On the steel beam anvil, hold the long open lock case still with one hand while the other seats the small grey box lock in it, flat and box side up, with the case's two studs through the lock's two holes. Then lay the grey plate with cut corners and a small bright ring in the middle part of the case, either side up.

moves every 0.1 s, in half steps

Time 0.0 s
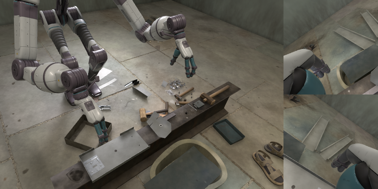C541 R465676391500600500559500419119t521486652i530630654m506630655e357656471 L570650485500600500441501581119t521513652i530370654m506370654e521649600

hold
R500506500 L500506500
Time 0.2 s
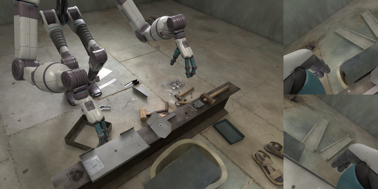C541 R465676391500600500559500419119t521486652i530630654m506630655e357656471 L570650485500600500441501581119t521513652i530370654m506370654e521649600

R500522500e507524506 L500522500e508514507
R499540502e510548507 L500540500e514532508
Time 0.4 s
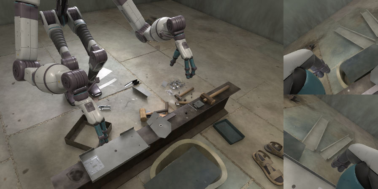C541 R465679391501600500559500419119t521486652i530630654m506630655e357658472 L570653485500600500442500581119t521514652i530370654m506370654e521649601

R499554502502500501500e510562507 L500554500502500501500e516544509
R501558498e510560507 L502556499e512544508
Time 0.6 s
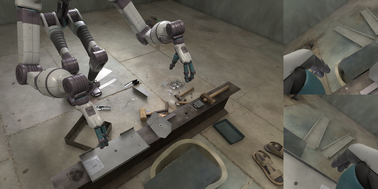C541 R465685391500600501559500419119t521486652i530630654m506630655e358665473 L570659485500600501442500581119t521513652i530370654m506370654e523654602

R500552500e508556507 L500550500e510544507
R500542500e506552502 L500542500e511542505
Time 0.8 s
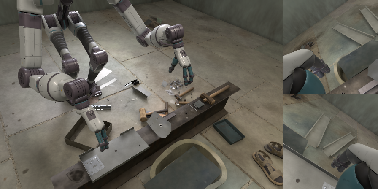C541 R465691391500600501559500419119t521486652i530630654m506630655e359671474 L570665485500600500442500581119t521513652i530370654m506370654e524659603

R500538500e506550500 L500538500e513540506
R500538500e506550500 L500538500e513540506
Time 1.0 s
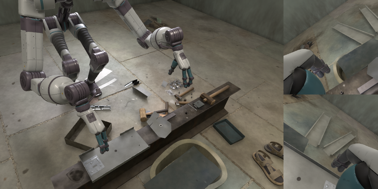C541 R465695391500600501559500419119t521486652i530630654m506630655e360676474 L570669485500600500441500581119t521513652i530370654m506370654e525663603

R500536500e507550498 L500538500e513540504
R501532498e507550498 L500534500e515538505
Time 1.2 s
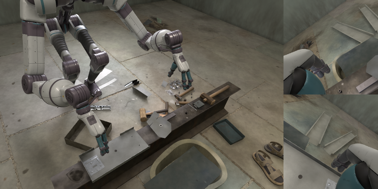C541 R465699391500600501559500419119t521486652i530630654m506630655e360682474 L570673485500600500442500581119t521513652i530370654m506370654e526668604

R501524498e509548497 L502524501498500499500e518534503
R501510498498500499500e509530498 Le515516505
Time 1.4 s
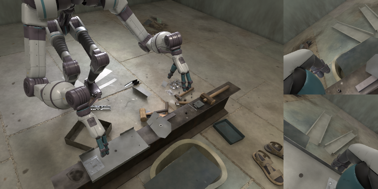C541 R465701391501600501559500419119t521486652i530630654m506630655e361687474 L570675485500600500442501581119t521513652i530370654m506370654e528671604

Re506510502 L500500500
hold
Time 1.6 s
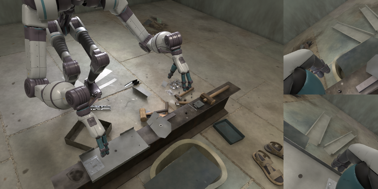C541 R465700390501600500559499419119t521486652i530630654m506630655e362688474 L570674485501600499442501581119t521513652i530370654m506370654e529672605

hold
hold
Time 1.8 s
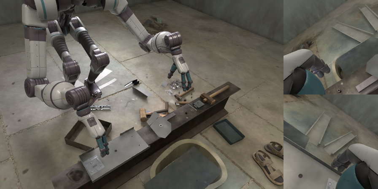C541 R465701390501600500559499419119t521486652i530630654m506630655e362688474 L570675485500600500442501581119t521513652i530370654m506370654e529672605

R494502500t500501500i500499500m500499500 L513508500500498500500t500499500i500501500m500501500
R485500502t500504501i500496501m500495500 L527512502t500496501i500504501m500505500
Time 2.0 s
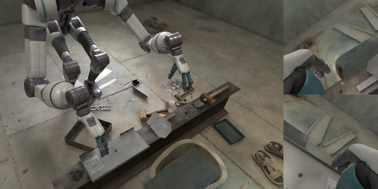C541 R464701391501600500559499419119t521487652i530628654m506630654e362688474 L572676485501600500441501581119t521513652i530372654m506370654e529672605

R475500499t500507501i500493501m500492500 L543520503500496500500t500493501i500507501m500508500
R467502498t500509501i500491501m500490500 L556528502500494500500t500491501i500509501m500510500
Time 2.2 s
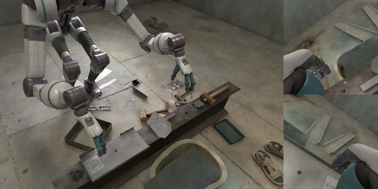C541 R461701390501600500559499419111t522492653i530623655m506624654e359688474 L577678486500600500440500580112t522508653i530377655m506376654e530671605

R459508498t500511500i500490500m500490500 L572536503500494500500t500489500i500510500m500510500
R454518499t500511500i500490500m500489500 L582542504500492500500t500489500i500510500m500511500
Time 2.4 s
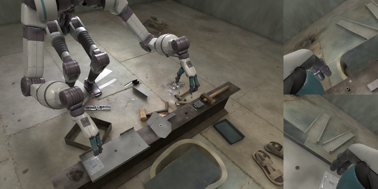C541 R457702390501600500559499419098t522499653i530617655m506618654e356688475 L585682486500600500438500578098t522501653i530383655m506382654e530671604

R457528497t500511500i500490500m500489500 L588544506500492500500t500489500i500510500m500511500
R463536497t500511500i500490500m500489500 L590544506498492499500t500494500i500510500m500511500
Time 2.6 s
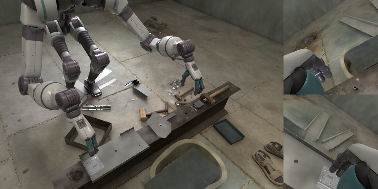C541 R452705390501600500559499419085t522505653i530610655m506611654e351688477 L594687487499600500436499577085t522495653i530390655m506390654e532670603

R477538499501502502500t500511500i500489500m500489500 L590546506498492499500t500494500i500504500m500505500
R487536500t500511500i500490500m500489500 L584552504499490498500t500495500i500503500m500504500
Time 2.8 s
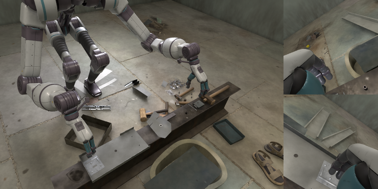C541 R450709390500600500558500419071t522512653i530604655m506604654e349688479 L604692487499600500433499575079t522492653i530393655m506393654e533669602

R496528499t500510500i500489500m500489500 L574564503501490498500i500503500m500502500
R498520499t500510500i500489500m500489500 L560572503501492498500t500493500i500505500m500503500
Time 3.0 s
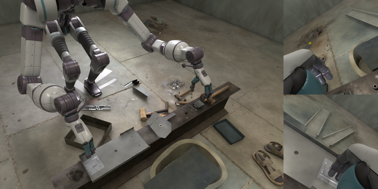C541 R450712390500600500558500419058t522518653i530597655m506597655e349689480 L611699488499600500431499572074t522489653i530395655m506395654e534669600

Rt500509500i500489500m500489500 L539574503499492498500t500499500i500500499m500501500
Rt500509500i500489500m500489500 L520568502499494498500t500496500i500502500m500502500
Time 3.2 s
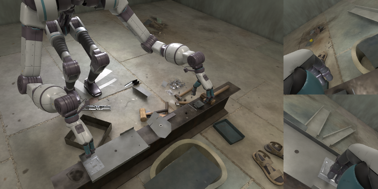C541 R450713390500600500558500419045t522524653i530590655m506590655e348689480 L615707488499600500429499570071t522487653i530396654m506396654e533670598

Rt500509500i500494500m500490500 L508554500499496498500t500502500i500499500m499500500
Rt500509500i500494500m500495500 L504538501501496498500m499500500
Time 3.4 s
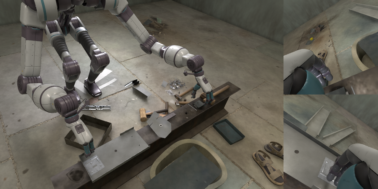C541 R450713390500600500558500419035t522529653i530586655m506584655e348689480 L616712488499600499428500569070t522487653i530396655m506396655e531671597

Rt500501499i500496499 L500522500m500499500
Rt501511497i500488497m500495498
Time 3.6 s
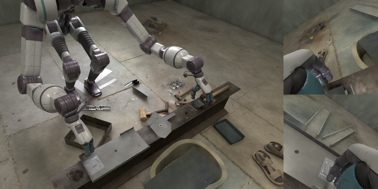C541 R450712390500600500558500419030t522532653i530582654m506583655e348689480 L616713488499600500427500569072t522488653i530396655m505396654e531672597

Rt500501500i500498500m500498500
Rt500501501m500499500
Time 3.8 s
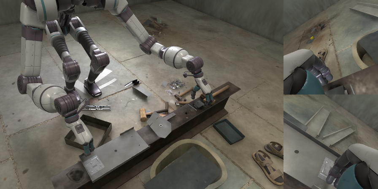C541 R449712390500600500558500419023t522536652i530578654m506580654e348689480 L616713488500600500427500569072t522488653i530396655m506396654e531672597

R500502500t500499501i500502501m500500501 L498502499t500498500i500501500m500502500
R500510500498498499500t500499500 L499510498t500495500i500505500m500505500
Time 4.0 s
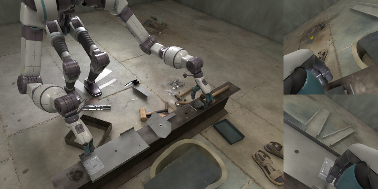C541 R450713390500600500558500419025t522534653i530580654m506580654e348689480 L615714488500600500427500569071t522488653i530396655m506396655e530672597

R499520498t500503500i500496500m500496500 L497520495499502498500
R499526498t500504500i500496500m500495500 L499528496t500495500i500505500m500505500
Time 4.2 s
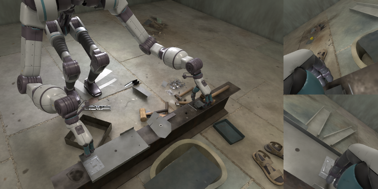C541 R449715389500600500559500419022t522535653i530578654m506578654e348689481 L615716487501600499428501569064t522484653i530400655m506400655e530672597

R500526500i500496500m500495500 L498530499t500496500i500505500m500505500
R502522501t500504500i500495500m500495500 L500522500t500496500i500505500m500505500
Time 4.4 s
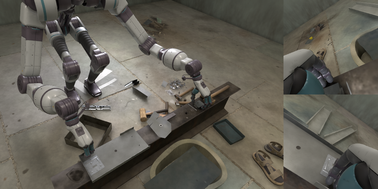C541 R449718389500600500559500419017t522538653i530575654m506575654e348689482 L615719487501600499428501570058t522482653i530403655m506403655e529673597

R500516500t499503500i500496500m500495500 L500514500t500496500i500505500m500505500
Rt499503500i500495500m500495500 Lt500496500i500505500m500505500
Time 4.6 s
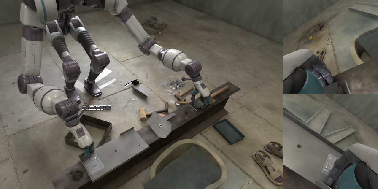C541 R449720389500600500559500419012t522540653i530573655m506572655e348689482 L615721487501600499428501570053t522480653i530406655m506406655e529673596

R500502500t500503500i500495500m500495500 Lt499496500i500505500m500505500
Rt500504500i500495500m500495500 Lt499496500i500505500m500499500
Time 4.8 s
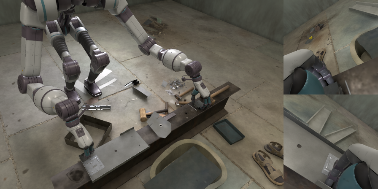C541 R449720389500600500559500419007t521542653i530570655m506569655e348689482 L615721487501600499428501569050t522479653i530409655m506407655e528673596

Ri500495500m500495500 Lt500501500i500505500m500499500
Rt500504500i500495500m500496500 Li500505500
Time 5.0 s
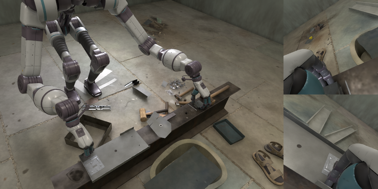C541 R450719389500600499559499419002t521544653i530567655m506567655e348689482 L615721487501600499428501569050t521479653i530411655m506406655e528673596

Rt500504501m500499500 Lt500495499i500503499m500503499
Rt500504500i500500499m500500499 Lt501484497i500507498m500506498
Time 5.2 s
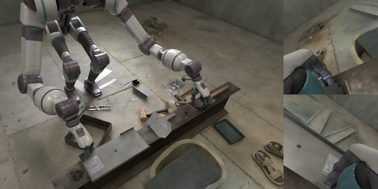C541 R450719389500600499559499419000t522546654i530566655m506566655e348689482 L615721487501600499428501569049t521479653i530412655m506407654e528673596

Rt500505500 Lt502475495i500512497m500508498
Rt500506498i500494498m500496499 L500500500t502475495i500514497m500508498
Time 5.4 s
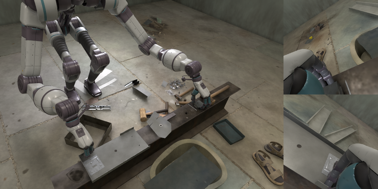C541 R450720389500600500559500419000t522547654i530567654m506567654e348689482 L615721487501600499428501569046t522476653i530412654m506408654e528673596

Rt501514495i500488497m500493498 Li500515497
Rt502521491i499482494m501491496 Lm500509498
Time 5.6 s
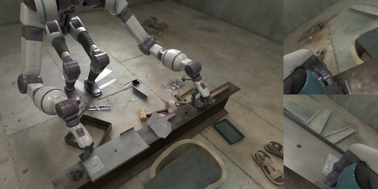C541 R450720389500600499559499419000t522548653i530564655m506565655e348689482 L615721487501600499428501569046t522476653i530412655m506408654e528673597

Rt502522491
Rt502523491i499484493m501492496 L500496500
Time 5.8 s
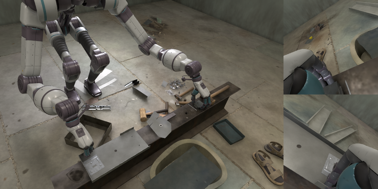C541 R450720389500600499559499419000t522548653i530563655m506564654e348689482 L615721487501600499428501569046t522476653i530412655m505408654e528673597

L500484500
R500502500 L500466500
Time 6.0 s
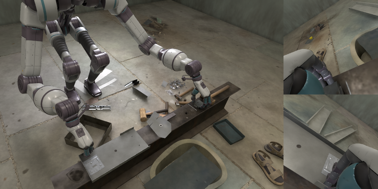C541 R450720389500600499559499419000t522548653i531563655m506564654e348690482 L615719487501600499428501569046t522476653i530412655m505408654e529673597

L499446498
L492432493
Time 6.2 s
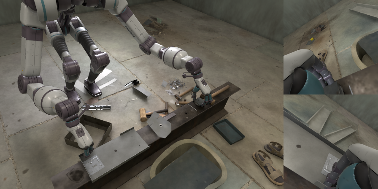C541 R450720389500600499559499419000t522548653i532563655m506564654e348690482 L615712487501600499428501569046t522476653i530412655m505408654e530672597

R499504502 L467428478
L441436459
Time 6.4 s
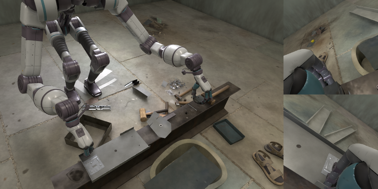C541 R449720389500600499559499419000t522548653i532563655m506564654e348690483 L611705484501600499428502569046t522476653i530412655m505408654e531672597

L421462443
R500506500 L413488436502502501500
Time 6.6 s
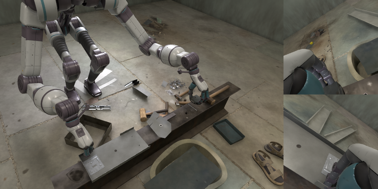C541 R449720389500600499559499419000t522548653i532563655m506564654e348690483 L602702478501600499428501569046t522476653i530412655m505409654e529673594

L409500435
L409500433
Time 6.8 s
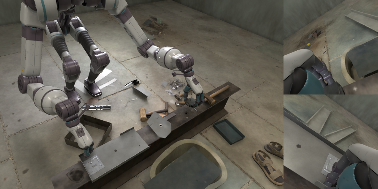C541 R449720389500600499559499419000t522548653i532563655m506564654e348690483 L592702471501600499429501570046t522476653i530412655m505409654e526676590

L407498433
L407500434500502500500
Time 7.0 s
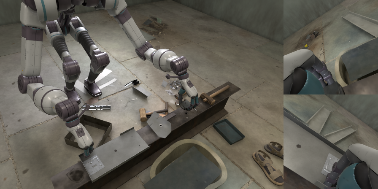C541 R449720389500600499559499419000t522548653i532563655m506564654e348690483 L583701464501600499429501570046t522476653i530412655m505409654e523678585

L409500435
L409500433
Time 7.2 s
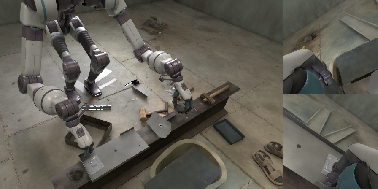C541 R449720389500600499559499419000t522548653i532563655m506564654e348690483 L573702456501600499429501570046t522476653i530412655m505409654e519680580

Rt503524491 L407500433
L407500434500502500500t500477495m501508498
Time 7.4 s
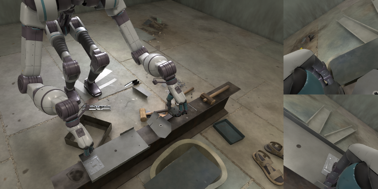C541 R449720389500600499559499419000t522548653i532563655m506564654e348690483 L563702449501600499429501571046t522476653i530412655m505409654e515682574

L409500435
L409500435502502501500
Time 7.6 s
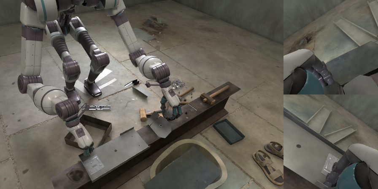C541 R449720389500600499559499419000t522548653i532563655m506564654e348690483 L554702442501600499430501571046t521476653i530412655m506408654e511684568

L407500434
L409498435500502500500
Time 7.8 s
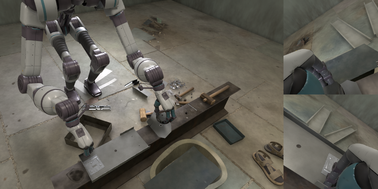C541 R449720389500600499559499419000t522548653i532563655m506564654e348690483 L544702435500600499430501571046t521476653i530412655m506408654e506685562

L409498433e483494451
L409498435e507484454
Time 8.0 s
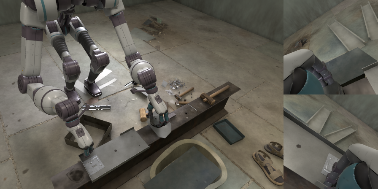C541 R449720389500600499559499419000t522548653i532563655m506564654e348689483 L534701428501600499430501572046t521476653i530412655m506408654e504685556

L411498436e526474454
L411502436e531468451
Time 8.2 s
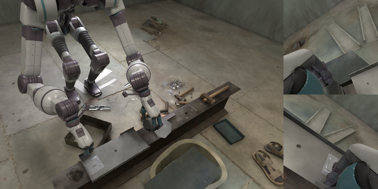C541 R449720389500600499559499419000t522548653i532563655m506564654e348690483 L524701421501600499430501572046t521476653i530412655m506408654e506682551

L415510437500502500500e526466447
L417522442e509476450
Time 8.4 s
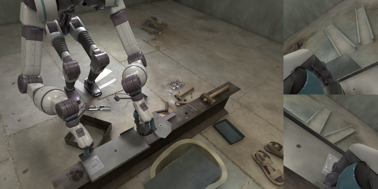C541 R449720389500600499559499419000t522548653i532563655m506564654e348689483 L515703414501600500431501572046t521476653i530412655m506408654e509679545

L438542456e489492467
L464556475e479506487
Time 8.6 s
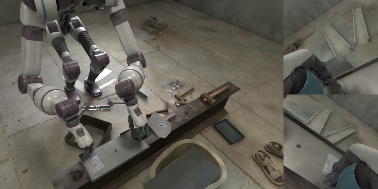C541 R449720389500600499559499419000t522548653i532563655m506564654e348689483 L509708410501600500431501572046t521476653i530412655m506408654e508677541

L485552487e483510501
L495540496e489508507
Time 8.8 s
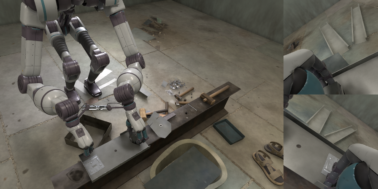C541 R449720389500600499559499419000t522548653i532563655m506564654e348690483 L508713409500600500431501572046t521476653i530412655m506408654e506678540

L500522500
hold
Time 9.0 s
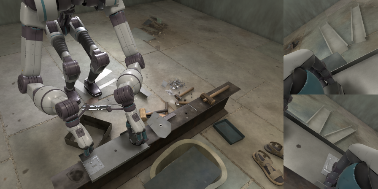C541 R449720389500600499559499419000t522548653i532563655m506564654e348689483 L508715409500600499431501572046t521476653i530412655m506408654e505679541

Lt502477495i499515496
hold
hold
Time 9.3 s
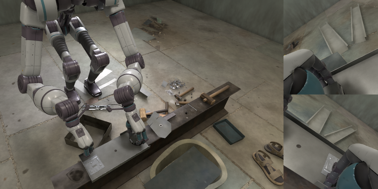C541 R449720389500600499559499419000t522548653i532563655m506564654e348689483 L508715409500600499431501572046t521476653i530412654m506408654e505679541

hold
L500502500
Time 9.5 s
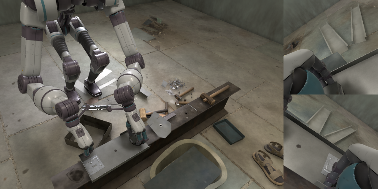C541 R449720389500600499559499419000t522548653i532563655m506564654e348689483 L508715409500600499431501572046t521476653i529412654m506408654e505679541

L498506501501500498500
L496510501
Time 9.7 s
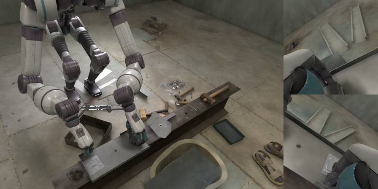C541 R449720389500600499559499419000t522548653i532563655m506564654e348689483 L508716409501600499431501573046t521476653i529412654m506408654e505679541

L496512501
L498512501
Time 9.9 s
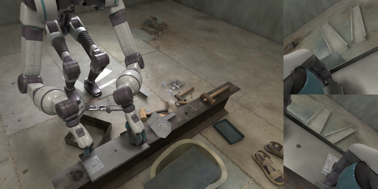C541 R449720389500600499559499419000t522548653i532563655m506564654e348689483 L507717409501600499431501572046t521476653i529412654m506408654e505679542

L500510500
L500510500
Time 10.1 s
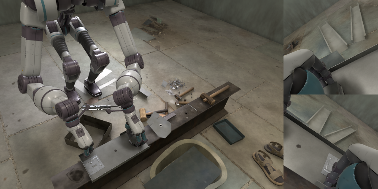C541 R449720389500600499559499419000t522548653i532563655m506564654e348689483 L507718409501600499431501572046t521476653i529412654m506408654e504680542

Rt504524490i497484493m500494497 L500510500
L500512500
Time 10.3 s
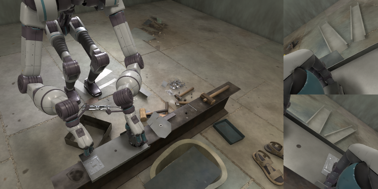C541 R450720389500600499559499419000t522548653i530563655m506564654e348689483 L507720409501600500431501572046t521476653i529412654m506408654e504680542

L501508498
L500504500
L500504500
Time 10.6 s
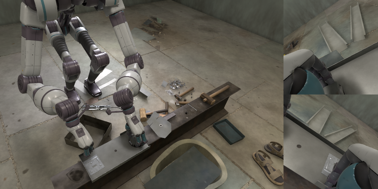C541 R450720389500600499559499419000t522548653i529563655m506564654e348689483 L507720409501600499431501572046t521476653i529412654m506408654e504680542

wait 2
R498502499t502514496i500491497m500496499 Lt501487498i500508498m500504499
Rt500501500i500499500m500499500 L500502500t500499500i500501500m500501500
R500502500t500499500i500500499m500500499 L500500500t500501500i500499500m500499500
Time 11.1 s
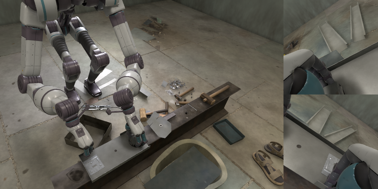C541 R450720389500600499559499419000t522546653i529564655m506564655e348689483 L507720409501600500431501572048t521478653i529411654m506408654e504680542

R500500500i500500499m500501499
R500494500t500500499i500501499 L500494500t500501500i500499500m500499500
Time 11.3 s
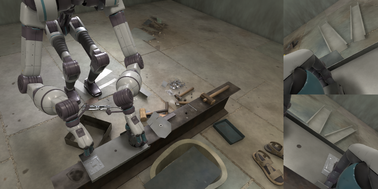C541 R450720389500600500559500419000t522546653i529565655m506566654e348689482 L507720409501600500431501572049t521479653i529411655m506407654e504680542

R498484499t500499500m500501500 L500484500i500499500m500499500
R500466500t500496500i499504500m500504500 L500466500t500504500i500496500m500495500
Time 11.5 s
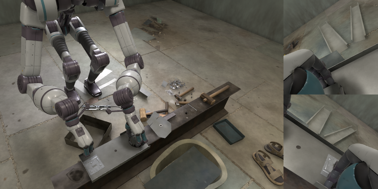C541 R449717389500600499559499419001t522545653i529566654m506566654e348689482 L507718409501600499431501572051t521479653i529410655m506406654e504680542

R500456500t500491500i500512500m500512500 L500456500t500508500i500489500m500492500e512492493
R500470500t500490500i500514500m500513500 L500470500t500506500
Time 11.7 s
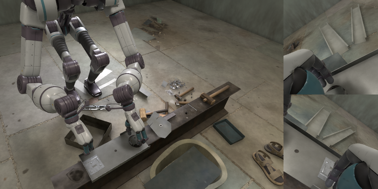C541 R449712389500600499559499419012t521540653i529572654m506573654e348689481 L507713409501600499431502572061t521484653i529403655m506401655e505679541

R500490500t500493500i501510500 L500490500
Rt500498500
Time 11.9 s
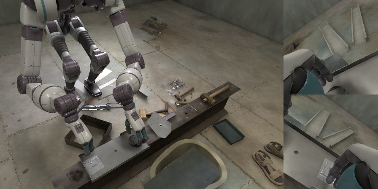C541 R449712389500600499559499419023t521536653i530579654m506579654e348689480 L507713409501600499431501572066t521485653i529400655m506399654e506679541

Rt500501500m500501500
R500500500 L499498502498504499500t500496500i500502500m500502500
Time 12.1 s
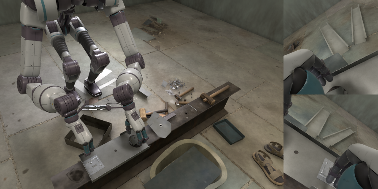C541 R449712389500600499559499419023t521536653i530579654m506580654e348689480 L507713409501600499431501573066t521485653i529399655m506399654e506679541

R500492500 L502482507487520496500t500492500i500505500m500505500
R500482500 L507468519473540494500t500490500i500509500m500509500
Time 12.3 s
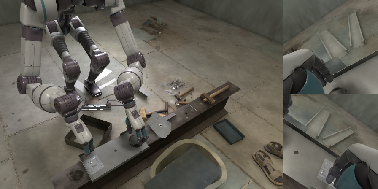C541 R450711389500600500559499419022t521537653i530579654m506579654e348689480 L508710410503600493439507579058t521480653i529403655m506402655e508679544

R498470499 L515468540465554492500t500489500i500510500m500510500e564504620
R496466501 L523474557464562489500t500490500i500511500m500511500
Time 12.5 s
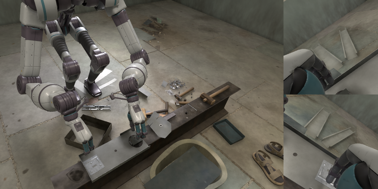C541 R449708389500600499559499419022t521537653i530579654m506579654e348688479 L509707414504598480457520588045t521474653i529409655m506409655e514679556

R490462499 L527482569462564487500t500491500i500510500m500511500
R478458498 L533492579464560489500t500498500i500505500m500505500
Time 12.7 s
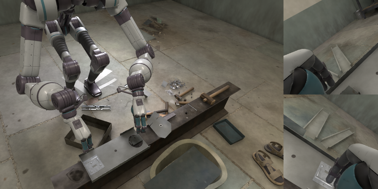C541 R448704389500600499559499419022t521537653i530579654m506579654e347688478 L512704421504594466479534592033t521469653i529416655m506415655e524677571

R468454497 L533504585463556491500t500498500i500504500m500504500e587440643
R459460496 L535506586462550495500t500501500i500501500m500501500e582428629
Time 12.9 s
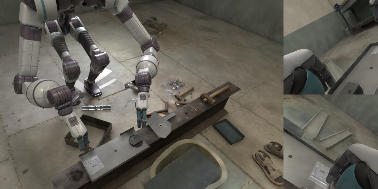C541 R444699389500600499559499419022t521537653i530579654m506579654e345687477 L514705429500589454499546589032t521469653i529417655m506417655e533671586

R451466496 L539508587459542498500t501491498i500507498m500504499e588408610
R443472495 L544508589454530501500t500499500i500501500m500501500e576408596
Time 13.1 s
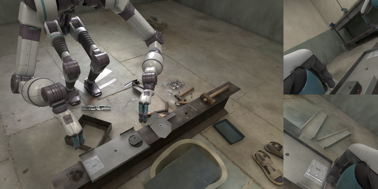C541 R438695388500600499559499419022t521537653i530579654m506579654e341686476 L518705438495581441511559580026t522465652i529420654m506418654e541662599

R439474496 L543510592451522502500t500495499i500504499m500502499e545430587
R439476496 L534512594450512506500t501487497i500508498m500505498e502472582
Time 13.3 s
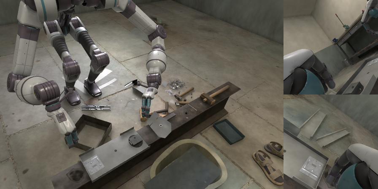C541 R432693388501600499559499419022t521537653i530579654m506579654e337684476 L522705447490569428516572567024t522464652i529421654m506419654e546655608

R442478497 L536514590448502507500t500501501i500498501m500499501e467510574
R445480496 L529516584448492507500m500498501e440538568
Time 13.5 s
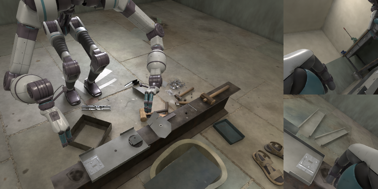C541 R426690387501600499559499419022t521537653i530579654m506579654e332683477 L526705456489554416513584552019t522460652i529422654m506420654e543655617

R445480496 L526516581450482508500e424554559
R449480497 L525520576450470508500
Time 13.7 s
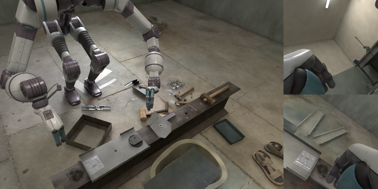C541 R420688387501600499559499419022t521537653i530579654m506579654e327681478 L528706465495538408507592538027t522466653i529418655m506418654e535660623

R453482496 L526534575446458505500
R461484497 L521550563449452503500
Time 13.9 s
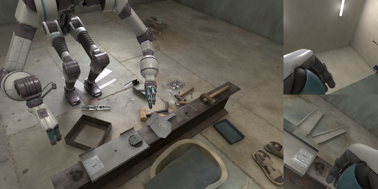C541 R415686387501600499559499419022t521537653i530579654m506579654e324680478 L532709472509520402501598520028t522466653i529418655m506418654e524668627

R470488497 L513556533458452500500
R480494498 L505546506471462500500
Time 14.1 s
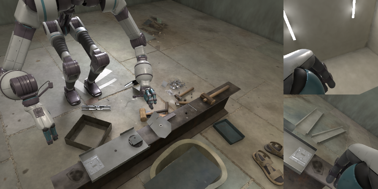C541 R412685386500600499559499419022t521537653i530579654m506579654e321679478 L534714475525507403499600507028t522466653i529418655m506418654e510678624

R490498499 L499526496
hold
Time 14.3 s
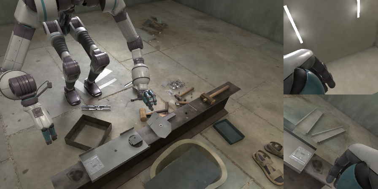C541 R412685386500600500559499419022t521537653i530579654m506579654e321679479 L534716475529503404499600503028t522466653i529418655m506418654e504683620

L500500500500498500500
R500500500 L498502499500498500500
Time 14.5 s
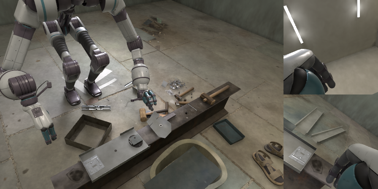C541 R411685386500600500559499419022t521537653i530579654m506579654e320678478 L534716474530503405499600503028t522466653i529418655m506418654e504683620

hold
L500500500
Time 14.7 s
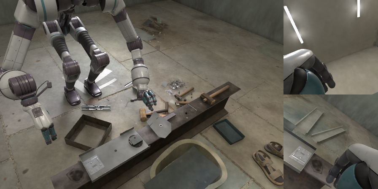C541 R411685386500600500559500419022t521537653i530579654m506579654e320678478 L534716474530503405499600503028t522466653i529418655m506418654e503683620

Lt500497500i500503500m500501500
L504502480t500494500i500506500m500504500
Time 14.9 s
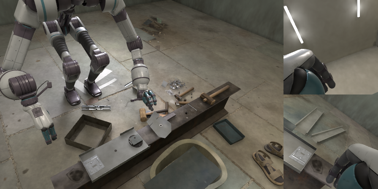C541 R411685386500600500559500419022t521537653i530579654m506579654e320678478 L534716474530503405499600503026t522465654i529420655m506419654e503683620

L511506457t500494500i500507500m500505500
L513506443t500494500i500507500m500505500e508512446
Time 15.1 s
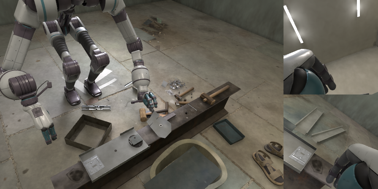C541 R411685386500600500559500419022t521537653i530579654m506579654e321678478 L536716469530503405499600503017t522461654i529424655m506422654e503684616

L513508443t499495500i500507500m500505500e508510446
L510506453t499495500i500507500m500505500e505508456
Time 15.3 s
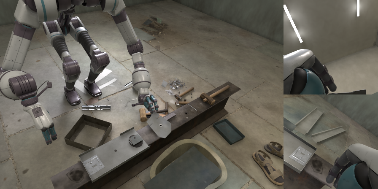C541 R412685386500600500559500419022t521537653i530579654m506579654e321678478 L537717463530503405499600503011t521458654i529428655m506425655e505685610

L508504465t500495500i500507500m500505500
L504502480t500495500i500506499m500505500
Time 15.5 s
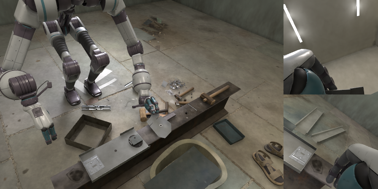C541 R411685386500600500559500419022t521537653i530579654m506579654e321678478 L538718459530503405499600503004t521455654i529432655m506428655e505686606

Lt500495500m500505500
Lm500505500
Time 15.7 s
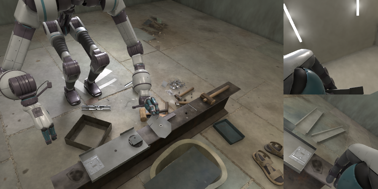C541 R411685386500600500559500419022t521537653i530579654m506579654e321678478 L538718459530503405499600503000t521453654i529433655m506431655e505686605

Lt500500499m500505500
L500500500t501489496i500508497m500502498
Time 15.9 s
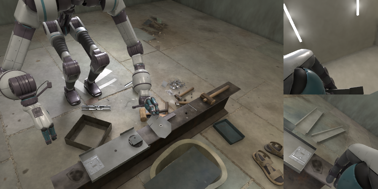C541 R411685386500600500559500419022t521537653i530579654m506579654e320678478 L538718459530503405499600503000t521453654i530433655m506434655e505686605

Lt503476490i499517493m500505496
Lt505464484i499524489m500508495
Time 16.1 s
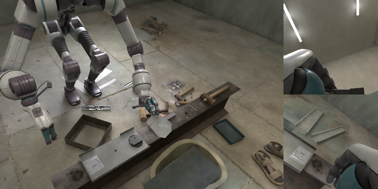C541 R411685386500600500559500419022t521537653i530579654m506579654e320678478 L538718459530503405499600503000t521451653i529435654m506434653e505686605

Lm501510495
Li500523489
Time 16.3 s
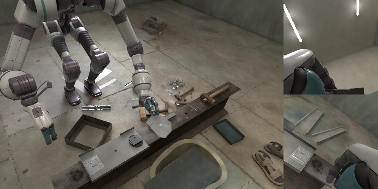C541 R411685386500600500559500419022t521537653i530579654m506579654e320678478 L538718459530503405499600503000t521450653i529435655m506434653e505686605

hold
Lt504467485
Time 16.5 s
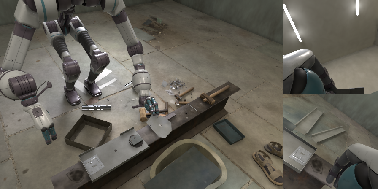C541 R411685386500600500559500419022t521537653i530579654m506579654e321678478 L538718459530503405499600503000t521450653i529435655m507434653e505686605

hold
hold
L500488500
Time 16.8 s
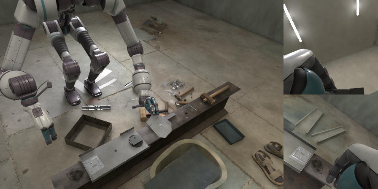C541 R411685386500600500559500419022t521537653i530579654m506579654e321678478 L538718459530503405499600503000t521450653i529435655m507434653e505686605

L500474500
L500460500
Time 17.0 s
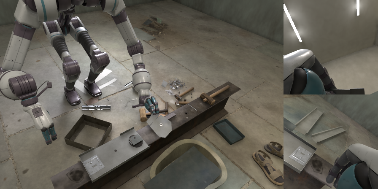C541 R411685386500600500559500419022t521537653i530579654m506579654e321678478 L538715459530503405499600503000t521450653i529435655m507434653e505686606

L500448500
L498432499
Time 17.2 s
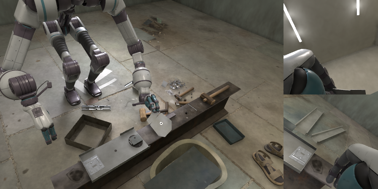C541 R411685386500600500559500419022t521537653i530579654m506579654e320678478 L538710459530504405499600504000t521450653i529435655m507433654e506685609

L492422498
L474422484498502499500e505492518
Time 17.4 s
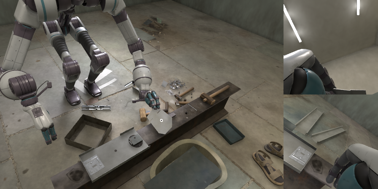C541 R411685386500600500559500419022t521537653i530579654m506579654e320678478 L537702459530504405499600504000t521450653i529435655m507433654e506684613

L448430466498504499500
L425458452498504499500
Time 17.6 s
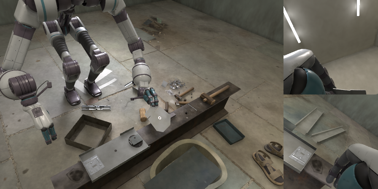C541 R411685386500600500559500419022t521537653i530579654m506579654e320678478 L532694455529504404499600504000t521450653i529435655m507433654e506684613

L410486444499504498500
L405502440499504498500
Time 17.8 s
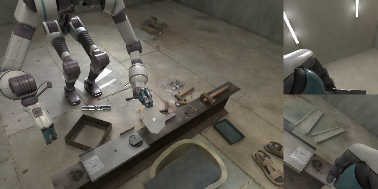C541 R412685386500600500559500419022t521537653i530579654m506579654e321678478 L523693449528504404499600504000t521450653i529435655m507433654e501687609

L408502439498504499500e461524449
L405502440500506500500
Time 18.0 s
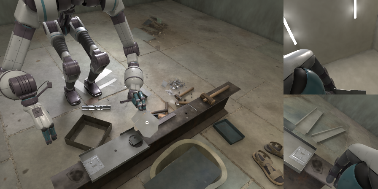C541 R412685386500600500559500419022t521537653i530579654m506579654e321678478 L513693443527504404500600504000t521450653i529435655m507433654e497690604

L405500440500506500500
L405502440
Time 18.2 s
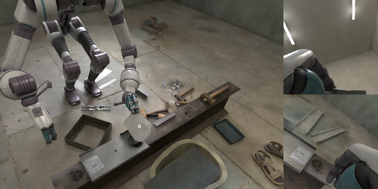C541 R411685386500600500559500419022t521537653i530579654m506579654e320678478 L503693436525504403499600504000t521450653i529435655m507433654e492692598

L408502439500504500500
L405502440500506500500t505468485i500524488e459514442
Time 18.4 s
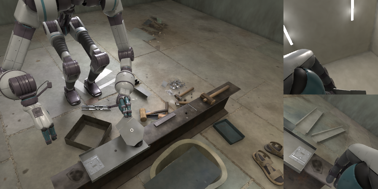C541 R411685386500600500559500419022t521537653i530579654m506579654e321678478 L493693429525504403499600504000t521450653i529435655m507433654e486694592

L409504441e461512442
L421510449500504500500
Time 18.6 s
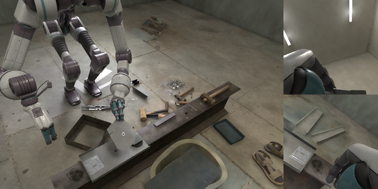C541 R411685386500600500559500419022t521537653i530579654m506579654e321678478 L484694423523504403499600504000t521450653i529435655m507433654e482696586

L437518460
L461526476
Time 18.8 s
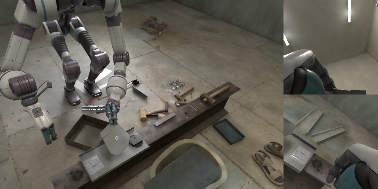C541 R411685386500600500559500419022t521537653i530579654m506579654e321678478 L477696418522504403499600504000t521450653i529435655m507433654e478696581

L481528488
L495520496
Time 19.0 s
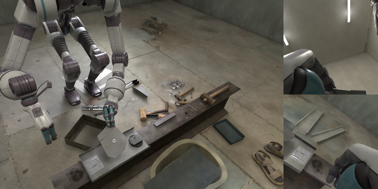C541 R411685386500600500559500419022t521537653i530579654m506579654e320678478 L474699416522504403499600504000t521450653i529435655m507433654e476697578

hold
R500500500
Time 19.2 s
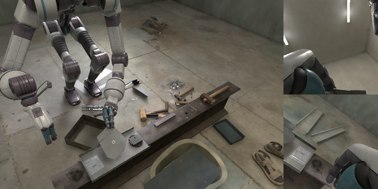C541 R411685386500600500559500419022t521537653i530579654m506579654e320678478 L474700416522504403499600504000t521450653i529435655m507433654e476697578

hold
hold
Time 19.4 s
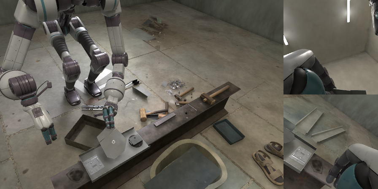C541 R411685386500600500559500419022t521537653i530579654m506579654e320678478 L474700416522504403499600504000t521450653i529435655m507433654e476697578

hold
L501510502498500499500
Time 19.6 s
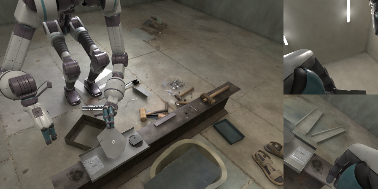C541 R411685386500600500559500419022t521537653i530579654m506579654e320678478 L474700416522504403499600504000t521450653i529435655m507433654e476697578

L503524503
L504540501498500499500
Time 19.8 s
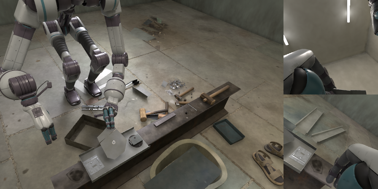C541 R411685386500600500559500419022t521537653i530579654m506579654e320678478 L474702417522504403499600504000t521450653i529435655m507433654e476697578

L504550501
L504556501498500499500
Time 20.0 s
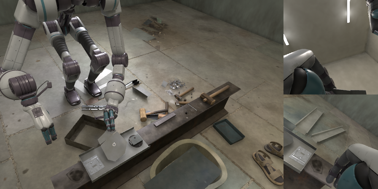C541 R411685386500600500559500419022t521537653i530579654m506579654e320678478 L475707417522503402500600503000t521450653i529435655m507433654e476696576

L502556501
L501550498
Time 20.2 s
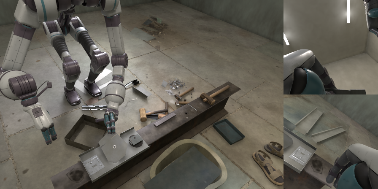C541 R411685386500600500559500419022t521537653i530579654m506579654e320678478 L475713417522502402500600502000t521450653i529435654m507433654e476696573

L501544498
L500536500
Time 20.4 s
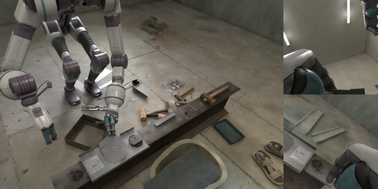C541 R411685386500600500559500419022t521537653i530579654m506579654e321678478 L475718417522502402500600502000t521450653i529435654m507433654e475696570

L500530500
L500522500
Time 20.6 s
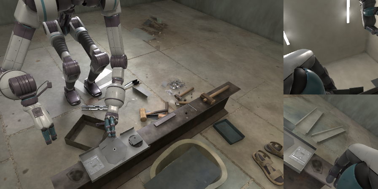C541 R411685386500600500559500419022t521537653i530579654m506579654e320678478 L475722417522502402500600502000t521450653i529435654m507434653e475696569

L501516498
hold
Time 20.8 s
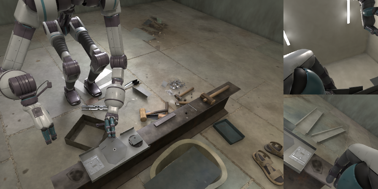C541 R411685386500600499559499419022t521537653i530579654m506579654e320678478 L475722417522501402500600501000t521448652i529434655m507433654e475696568

L502512499t505470486i500526487m500511494
hold
hold
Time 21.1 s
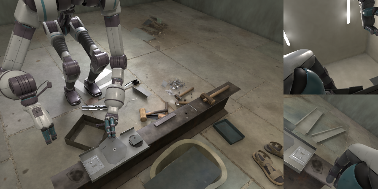C541 R411685386500600499559499419022t521537653i530579654m506579654e320678478 L475722417522501402500600501000t521448652i529434655m506433654e474696568

L501504498e507500504
L500498500e508500509
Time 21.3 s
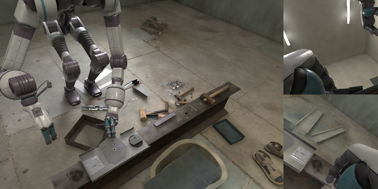C541 R411685386500600499559499419022t521537653i530579654m506579654e321678478 L475722417522501402500600501000t521448652i529434655m506433653e475696568

L499498504
L496502505
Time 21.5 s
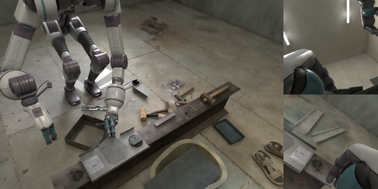C541 R411685386500600500559500419022t521537653i530579654m506579654e320678478 L474722417522502402500600502000t521449653i529435654m506433653e475696569

L499506504
L499512502
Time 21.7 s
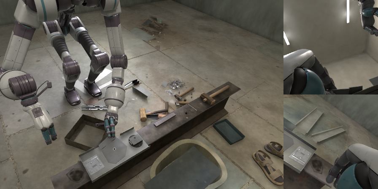C541 R411685386500600500559500419022t521537653i530579654m506579654e320678478 L474723418522502402500600502000t521449653i529435654m506434653e475696569

hold
hold
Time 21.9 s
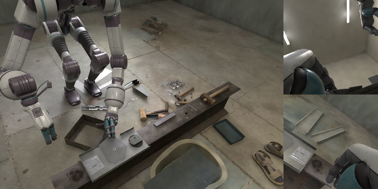C541 R411685386500600500559500419022t521537653i530579654m506579654e321678478 L474724418522502402500600502000t521450653i529435654m506434653e475696568

hold
Lt502484494i500513495m500505498
L500498500t500499500i500500501m500501500
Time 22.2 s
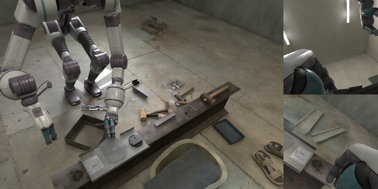C541 R411685386500600500559500419022t521537653i530579654m506579654e320678478 L474724418522502402500600502000t521450653i529435654m506434653e475696569

Lt500501500i500499500m500499500
hold
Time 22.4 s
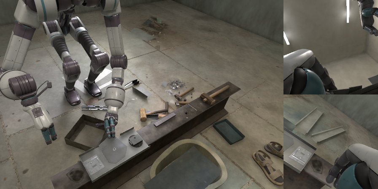C541 R411685386500600500559500419022t521537653i530579654m506579654e320678478 L474723418522502402500600502000t521452653i529433655m506433654e475696569

Lt500500499i500499499m500499499
Lm500498500
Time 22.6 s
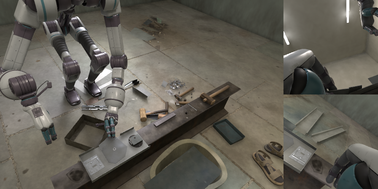C541 R411685386500600500559500419022t521537653i530579654m506579654e320678478 L474723418522502402500600502000t521453653i529433655m506432653e475696569

L498500508t500504499i500495499m500495500
L497500516t500509500i500490500m500491501
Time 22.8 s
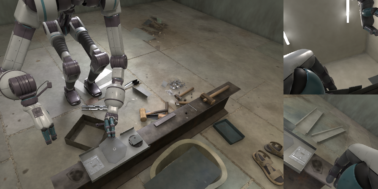C541 R411685386500600500559500419022t521537653i530579654m506579654e320678478 L474723418522502402500600502002t521453653i529432654m506431653e475696569

L494502527t501514500i500488500m500488501
L492500539t501513501i501488501m500487501
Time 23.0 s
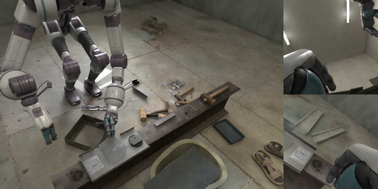C541 R411685386500600500559500419022t521537653i530579654m506579654e320678478 L473723421522503402500600503017t521461653i529424654m506424654e475696572

L487500557t500511500i501489500m500487500
L486494569t500507500i501491500m500491500
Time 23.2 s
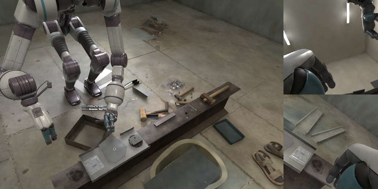C541 R411685386500600500559500419022t521537653i530579654m506579654e320678478 L472723427522503402500600503032t522468653i530417655m506415654e474697578

L485480571m500496500
L485460562e510496578
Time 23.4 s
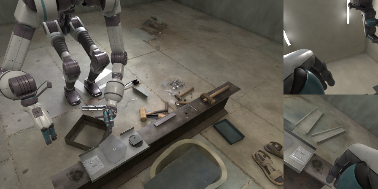C541 R411685386500600500559500419022t521537653i530579654m506579654e320678478 L471722434522503403500600503039t521471653i530412654m506411654e474697587

L489442551
L490436541
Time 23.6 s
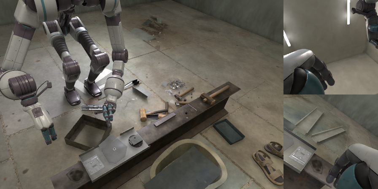C541 R411685386500600500559500419022t521537653i530579654m506579654e320678478 L469716440522503403500600503040t521472653i530412654m506411654e475696595

L493444529
L494458519
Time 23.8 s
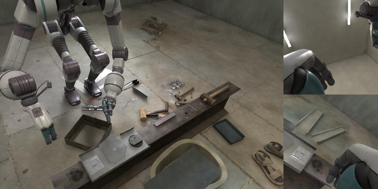C541 R411685386500600500559499419022t521537653i530579654m506579654e320678478 L468709443522503403500600503040t521472653i530412654m506411654e475696601

L497478510
hold
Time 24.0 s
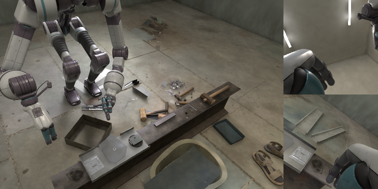C541 R411685386500600500559500419022t521537653i530579654m506579654e320678478 L468706445522503403500600503040t521472653i530412654m506411654e475696603

hold
hold
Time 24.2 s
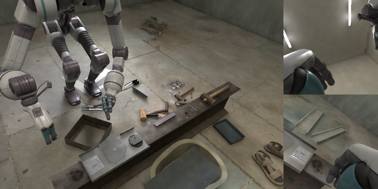C541 R411685386500600500559500419022t521537653i530579654m506579654e320678478 L468706445522503402500600503040t521472653i530412654m506411654e475696603

hold
L500500500
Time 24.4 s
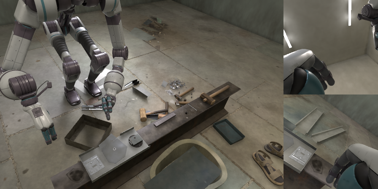C541 R411685386500600500559500419022t521537653i530579654m506579654e320678478 L468706445522503402500600503040t521472653i530412654m506411654e475696603

hold
hold
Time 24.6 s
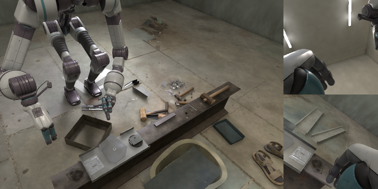C541 R411685386500600500559500419022t521537653i530579654m506579654e320678478 L468706445522502402500600502040t521472653i530412654m506411654e475696603

hold
hold
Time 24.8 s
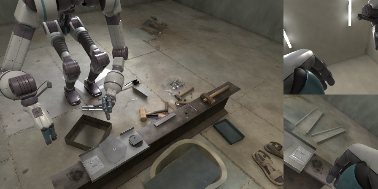C541 R411685386500600500559500419022t521537653i530579654m506579654e320678478 L468706445522502402500600502040t521472653i530412654m506411654e475696603

hold
hold
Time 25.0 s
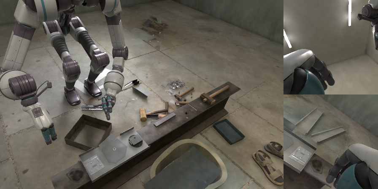C541 R411685386500600500559500419022t521537653i530579654m506579654e320678478 L468706445522502402500600502040t521472653i530412654m506411654e475696603

done
